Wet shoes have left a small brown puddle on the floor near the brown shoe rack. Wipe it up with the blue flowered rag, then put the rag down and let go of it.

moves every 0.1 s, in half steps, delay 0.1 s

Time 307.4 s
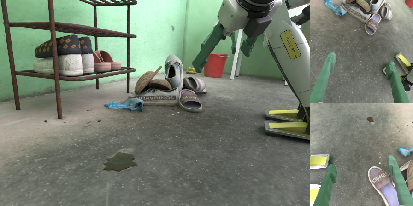C515 R571495488466566434408491538124e662414526 L542504381499564577591469526124e562377317

hold
R500504500 L500504500
R502516500e500516498 L502514500e490510499
R502530498e502532498 L502528500e484522498
R502542498e502544498 L502542498e482534500
R500550500e498546500 L500550500e483544506
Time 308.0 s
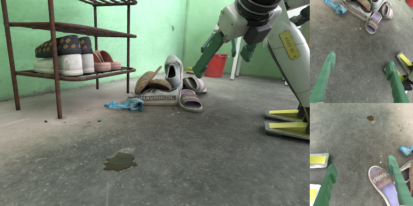C515 R571500488466566433408491538124e662417526 L542508381499564577591469526124e561379317

R500552500e496546500 L500552500e485548508
R500546500500500500500e498544500 L500546500500500498500e488542503
R500540500e500544500 L500542500e490538501
R500540500e500544500 L500540500e490538501
R500540502e500542500 L500540500e490538501
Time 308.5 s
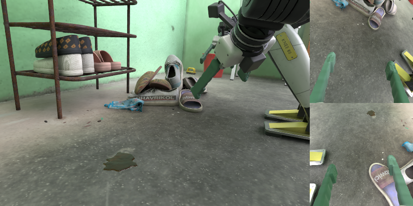C515 R571513488466566433408491538124e662429526 L542521381500564577591469526124e557391318

R498540502e500540500 L498540500e490536501
R498538500e500540500 L498538500e490536501
R498538500e500538502 L498538500500500502500e490536503
R500538500e498536502 L498538502e491536505
R500538502e498534500 L500538502e491536505
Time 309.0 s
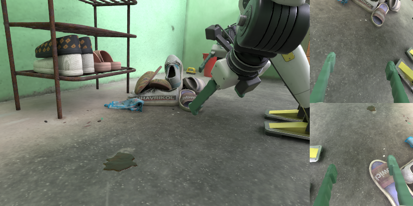C515 R571523488466567433408491538124e662440526 L542531381500564577591469526124e554401319

R498538502e498532498 L498538500e491536507
R500532500e500530500 L500534500e493532505
R500522500e502522500 L500524500e492522503
R500510500
hold
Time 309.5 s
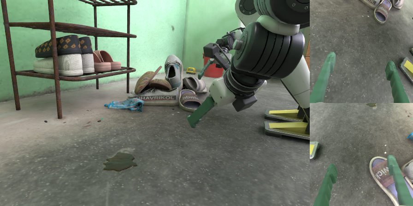C515 R571531488466566433408491538124e662448526 L542539381499564577591469526124e552410320

hold
hold
L492500515498496500500
L482496532496490502495
L468492556494484503500
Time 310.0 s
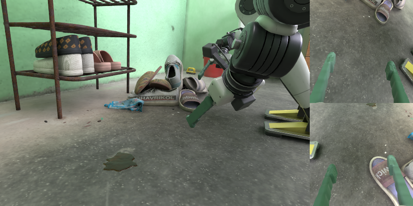C515 R571531488466566433408491538124e661448526 L540539383498565576591470528124e552410320

L460490573493478505491
L450488589491476505500
L451488592491474505496
L445488593491474505500
L449488593493474505497
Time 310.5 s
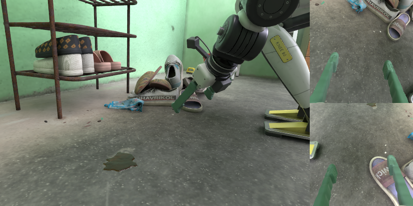C515 R571531488466566433408491538124e661448526 L529537405480570569584476549111e554411321

L447486593493476505500
L451486592491476505497
L449486593491476505500
L451488592491478505496
L449488593493478505500
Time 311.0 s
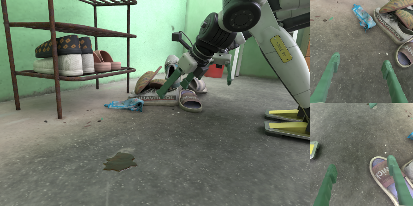C515 R571531488466567434408491538124e661448526 L515533429463573557572484568102e558422330

L451486592493478505497
L451486592493478505500
L451488592493480505500
L448494591492480503500
L448500589492480503495
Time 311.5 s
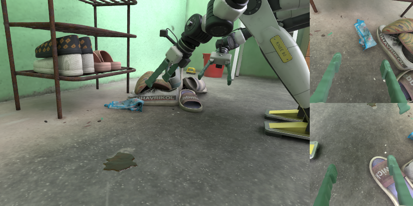C515 R571531488466567434408491538124e661448526 L501530454450575543558492581098e561438350

L449512583493480505500
L450526574493482505500
L453544560494486503500
L459556545494490503500
L471554526496492500500
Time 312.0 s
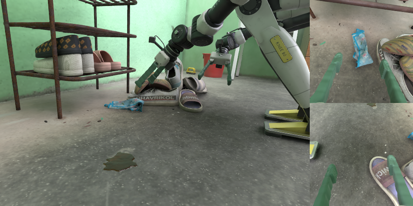C515 R571531488466567434408491538124e661448526 L487539475441575530544499590093e558449385

L484542514
L492522503500498500500
L500508500
hold
hold
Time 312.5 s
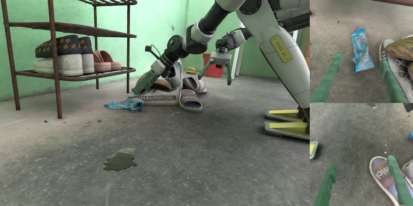C515 R571531488466567433408491538124e661448526 L485544477441575528542500591093e557449392

L492512503500500500497
L485524506500500500494
L477538511
L473550513
L472552515
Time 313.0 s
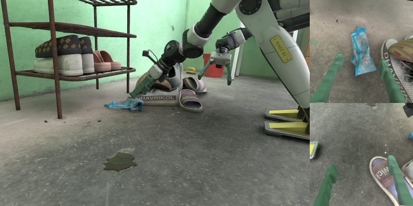C515 R571531488466567434408491538124e661448526 L481551478440575528542500591087e555449397

L475550513
L481546510
L481540506
L476530501498500500500
L484522500
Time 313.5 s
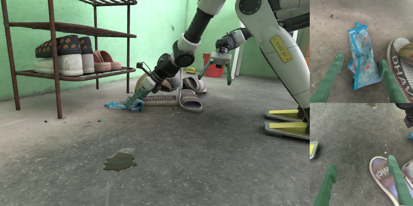C515 R571531488466567434408491538124e661448526 L475563481440575528543500590087e548445417

L502518504
L510510503500500498500e494478553
R502500500 L506504499
hold
L502502498500500498460
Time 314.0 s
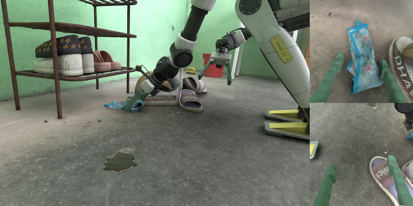C515 R571531488466566433408491538124e662448526 L475566481441575528543500590087e544440432

L500502500500500500460
L500500498500500500460
L500500500500500500460
L500500498500500500460
L500500500500500500490
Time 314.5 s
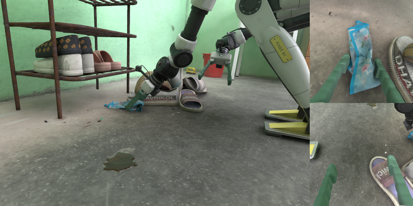C515 R571531488466567433408491538124e662448526 L475566481441575528543500590051e544440432

L500500500500500500490
L500500502500500500490
L502500500500500500490
L500500500500500500490
L500500498500500500490
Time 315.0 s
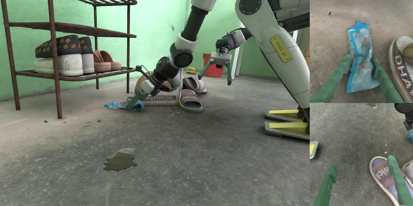C515 R571531488466566433408491538124e662448526 L475566481441575528543500590048e544440432

L500500500500500500490
hold
L500500502500500500490
L500500502500500500490
L500500500500500500490
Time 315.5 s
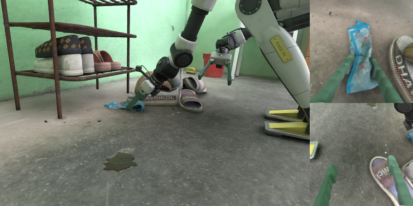C515 R571531488466566433408491538124e662448526 L475566481441575528543500590037e544440432

L500500498500500500490
L500500500500500500490
L500500500500500500490
L500500500500500500491
L500500500500500500491
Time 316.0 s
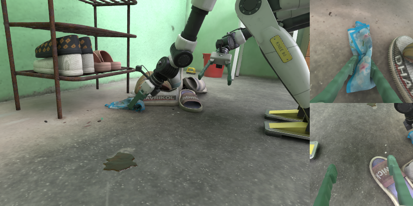C515 R571531488466566433408491538124e662448526 L475566481441575528543500590011e544440432

L500500500500500500494
hold
hold
hold
hold
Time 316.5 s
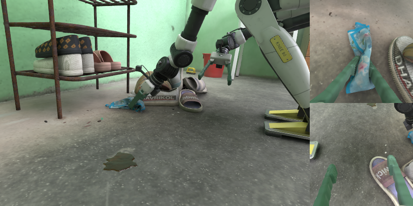C515 R571531488466566433408491538124e662448526 L475566481440575528543500590006e544440432

hold
hold
L492494499
L498488498e505528421
L508484497e506526419
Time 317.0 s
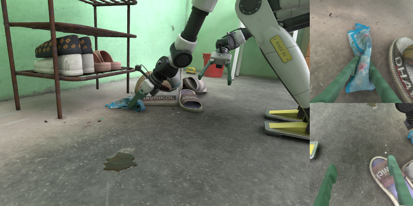C515 R571531488466566433408491538124e662448526 L474565481440575528542500591006e545441429

L514484500500500500500e505516441
L506476499
L504462498
L507452495
L509448495
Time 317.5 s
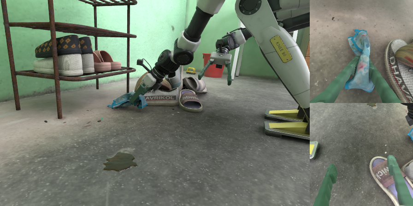C515 R571531488466566433408491538124e662448526 L477557481440576527542500591006e546446410

L511438491
L514424486
L517418476500496500500
L519418459500492500500
L521430437502486500500
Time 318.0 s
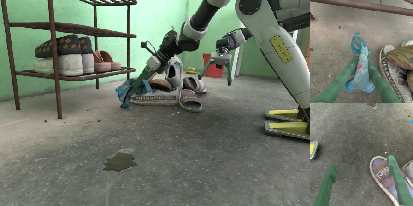C515 R571531488466566433408491538124e662448526 L481536475440576526540500592006e547447385

L522448417502482500500
L521468405500478500500
L518486399498476500500
L518498395498476500500
L517502393500476500500
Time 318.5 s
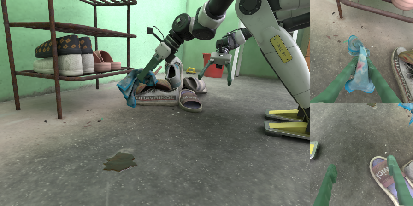C515 R571531488466566433408491538124e662448526 L487528453438577516524499597006e551445370

L517504393500476500500
L516504395500474498500
L516502395498474498500
L518502395498476500500
L518504397498476500500e533482458
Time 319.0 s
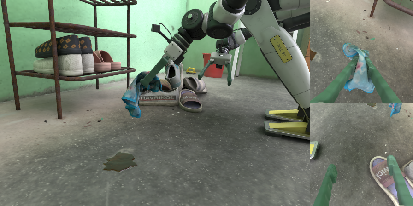C515 R571531488466566433408491538124e662448526 L492529422437578501500500600006e559439353

L517502403500478498500e536482462
L515502420500480498500e526484467
L511502440498486500500
L506500465498490500490
L502500484
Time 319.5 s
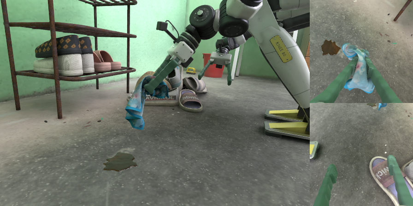C515 R571531488466566433408491538124e662448526 L495529404438578491486500599006e564435345

hold
hold
hold
hold
hold
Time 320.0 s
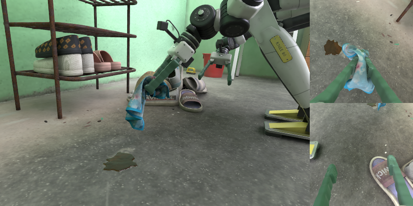C515 R571531488466567433408491538124e662448526 L495529403438578490485500599005e565435345

hold
hold
hold
hold
hold
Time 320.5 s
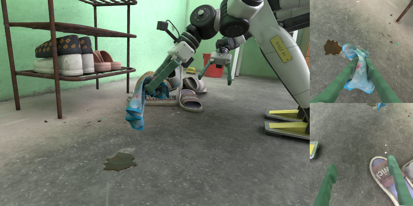C515 R571531488466566433408491538124e662448526 L495529403438578490485500599005e565435345

hold
hold
hold
hold
L497514488
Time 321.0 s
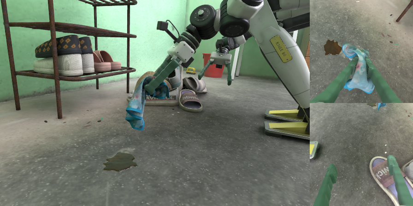C515 R571531488466566433408491538124e662448526 L495529403438578490485500599005e565435345

L493530475
L487550457
L481564446
L481574440
L481576438
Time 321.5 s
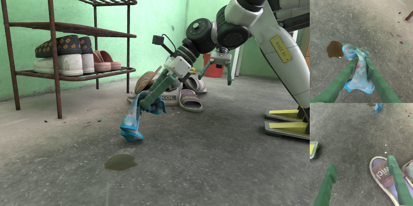C515 R571531488466567433408491538124e662448526 L492541393438578490485501599005e564434344

L481576438
L478572436
L478564434
L480556432
L482540430
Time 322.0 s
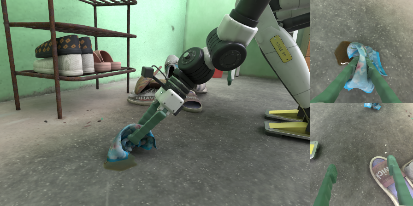C515 R571531488466567434408491538124e662448526 L486560376438578491485500599005e561437348

L483524427
L479512428500500500500
L474508433
L459504442
L445502460
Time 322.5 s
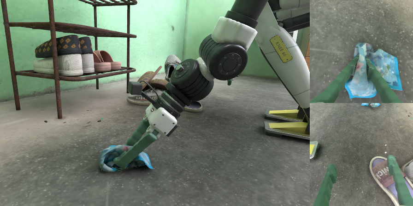C515 R571531488466566433408491538124e662448526 L480566358438578491485500599005e557436348

L440502503
L445502545
L463502575
L486500586
L518500584
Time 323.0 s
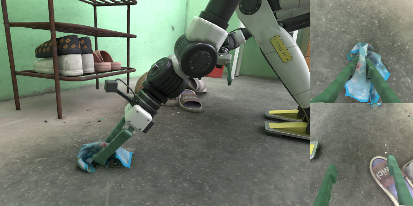C515 R571531488466567433408491538124e662448526 L467566367438578491485500599005e549439356

L543500573
L565502553
L578502531
L585502500
L581502472
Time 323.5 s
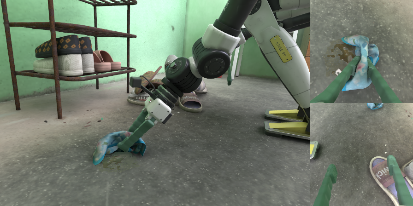C515 R571531488466566433408491538124e662448526 L482566379438578491485500599005e556440356

L568500446
L548500426
L520500415
L494502414
L464502422
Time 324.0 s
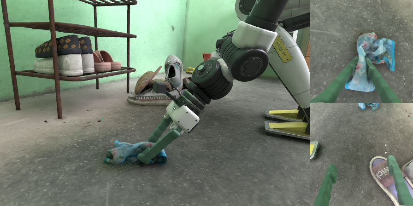C515 R571531488466566433408491538124e662448526 L494566363438578491485500599005e564436347

L442500438
L423500463
L416500490
L420500520
L429500545
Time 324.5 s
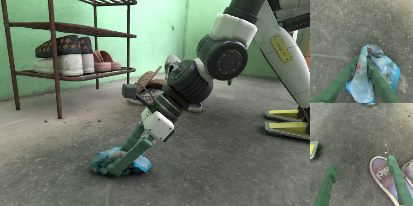C515 R571531488466567433408491538124e662448526 L476566353438578491485500599005e554435347

L452500568
L479500581
L514500581
L539502572
L564502549
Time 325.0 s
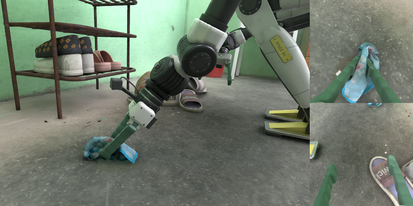C515 R571531488466566433408491538124e662448526 L470566371438578491485500599005e549438355

L579500521
L581502484
L569502455
L542502431
L509500420
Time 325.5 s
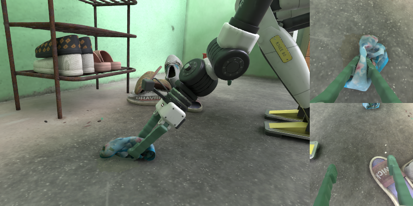C515 R571531488466566433408491538124e662448526 L489566370438578491485500599005e559438351

L469500427
L442500449
L426500487
L434500520
L473500542
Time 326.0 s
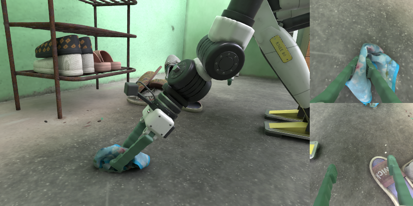C515 R571531488466567433408491538124e662448526 L477566358438578491485500599005e554436348

L520500546
L559500535e542506499
L581502523
L590500513
L590496513
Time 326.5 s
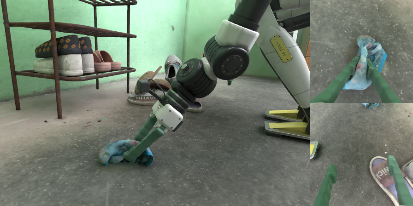C515 R571531488466566433408491538124e662448526 L490566367438578491485500599005e561437349

L590484513
L590468515
L586448512
L580432511
L574420509
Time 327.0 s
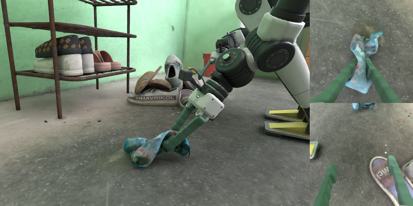C515 R571531488466566433408491538124e662448526 L511557370439579491485500599005e572433341

L565414508
L555410508
L543410507
L527426503
L516448500
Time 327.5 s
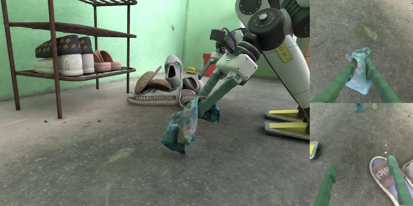C515 R571531488466566433408491538124e662448526 L527534373439579491485500599005e579421328

L506474501
hold
hold
hold
hold
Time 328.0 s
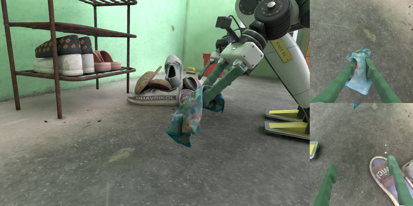C515 R571531488466566433408491538124e662448526 L528530373438578491485500599005e580418326

hold
hold
hold
hold
hold
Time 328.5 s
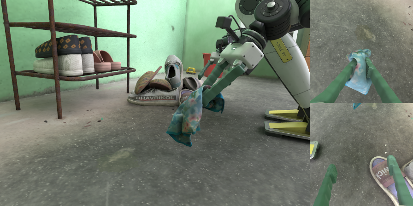C515 R571531488466566433408491538124e662448526 L528530373438578491485500599005e580418326

hold
hold
hold
hold
hold
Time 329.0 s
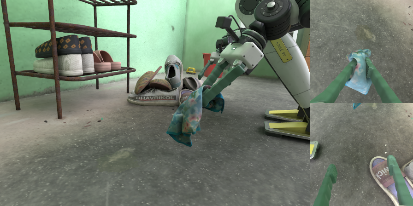C515 R571531488466566433408491538124e662448526 L528529373438578491485500599005e580418326

hold
hold
hold
hold
hold
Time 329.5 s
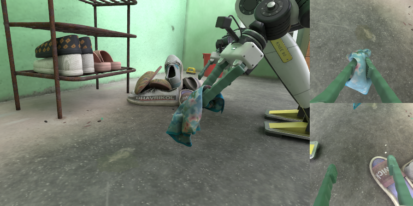C515 R571531488466566433408491538124e662448526 L528529373438578491485500599005e580418326

hold
hold
hold
hold
hold
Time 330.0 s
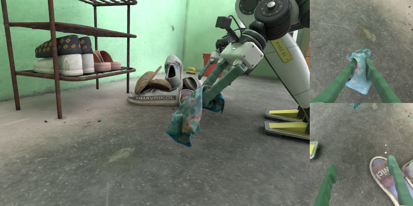C515 R571531488466566433408491538124e662448526 L528529373438578491485500599005e580418326

hold
hold
hold
hold
hold
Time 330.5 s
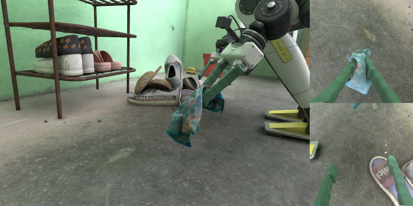C515 R571531488466566433408491538124e662448526 L528529373438578491485500599005e580418326

hold
hold
hold
hold
hold
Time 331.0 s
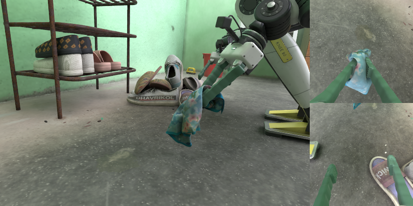C515 R571531488466566433408491538124e662448526 L528529373438578491485500599005e580418326

hold
hold
hold
hold
hold
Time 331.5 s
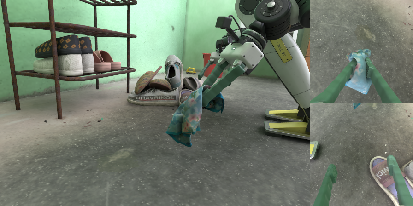C515 R571531488466566433408491538124e662448526 L528529373438578491485500599005e580418326

hold
hold
hold
hold
hold
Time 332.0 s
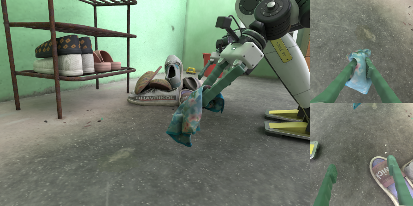C515 R571531488466566433408491538124e662448526 L528529373438578491485500599005e580418326

hold
hold
hold
hold
L502516500
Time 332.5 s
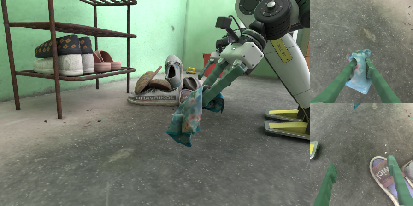C515 R571531488466566433408491538124e662448526 L528529373438578491485500599005e580418326

L504536500500498498500
L506562501502500496500
L508580503501500494500
L512590503501500494500
L512590501501498494500
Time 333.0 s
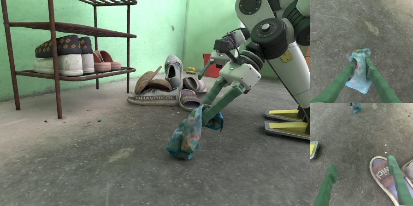C515 R571531488466567434408491538124e662448526 L529547373440580491485500599005e582426334

L510582501501500494500
L508570501
L506554501
L506538501
L502520502
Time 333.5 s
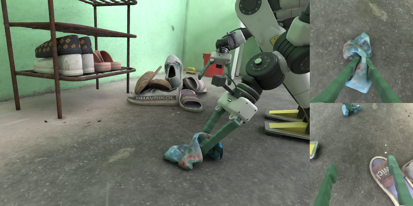C515 R571531488466567434408491538124e662448526 L531563373442581492485500599005e582433344

hold
hold
hold
hold
hold
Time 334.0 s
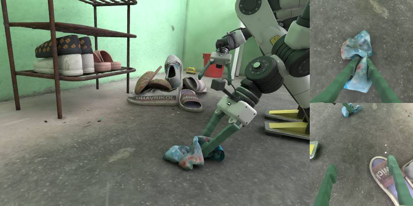C515 R571531488466566433408491538124e662448526 L532564373442581492485500599005e582435346

L500500500500500500540
L500500500500500500540
L500500500500500500540
L500500498500498500540
L500500500500498500540
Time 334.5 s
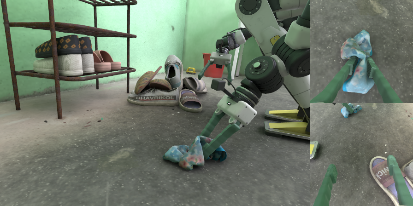C515 R571531488466566433408491538124e662448526 L531564373442581492485500599026e582435346

L500500500500500500537
hold
hold
L504498502
L518492502500500498500
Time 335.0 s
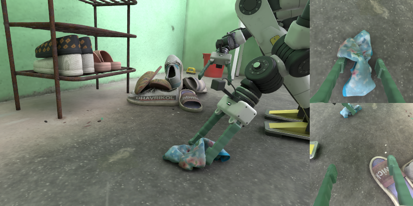C515 R571531488466566433408491538124e662448526 L532564373442581491485500599070e582435345

L535484504499500494500
L549472508501500492500
L557460509501500494500
L557446507501500494500
L547432508501500494505
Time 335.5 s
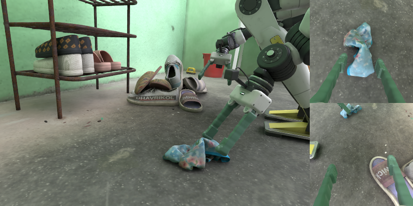C515 R571531488466566433408491538124e662448526 L543557375447584492485500599070e586430340

L533416504502500496500e500456448
L523408503502500496508e496454448
L516410502e499456456
L512418503500500498500
L508438501
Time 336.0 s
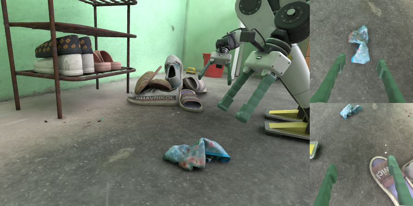C515 R571531488466566433408491538124e662448526 L551535376451587493485500599078e587418327

L504460500
L500482500
L500494500
hold
hold
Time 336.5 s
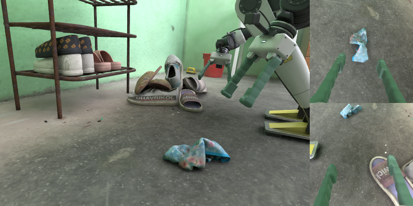C515 R571531488466566433408491538124e662448526 L552527376451587492485500599078e588414324

hold
hold
hold
hold
hold
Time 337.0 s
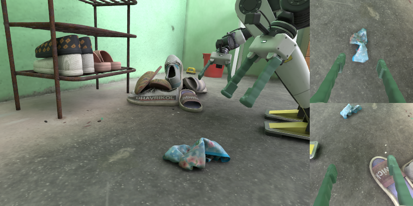C515 R571531488466566433408491538124e662448526 L552527376451587492485500599078e588414324

hold
hold
hold
hold
hold
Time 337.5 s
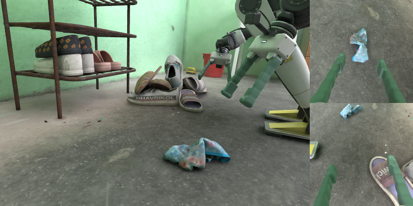C515 R571531488466566433408491538124e662448526 L552527376451587492485500599078e588414324

hold
hold
hold
hold
hold
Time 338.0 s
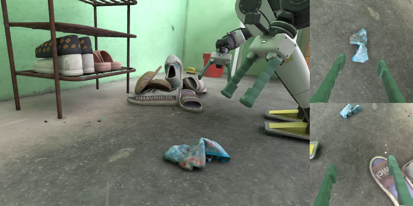C515 R571531488466566433408491538124e662448526 L552527376451587492485500599078e588414324

done
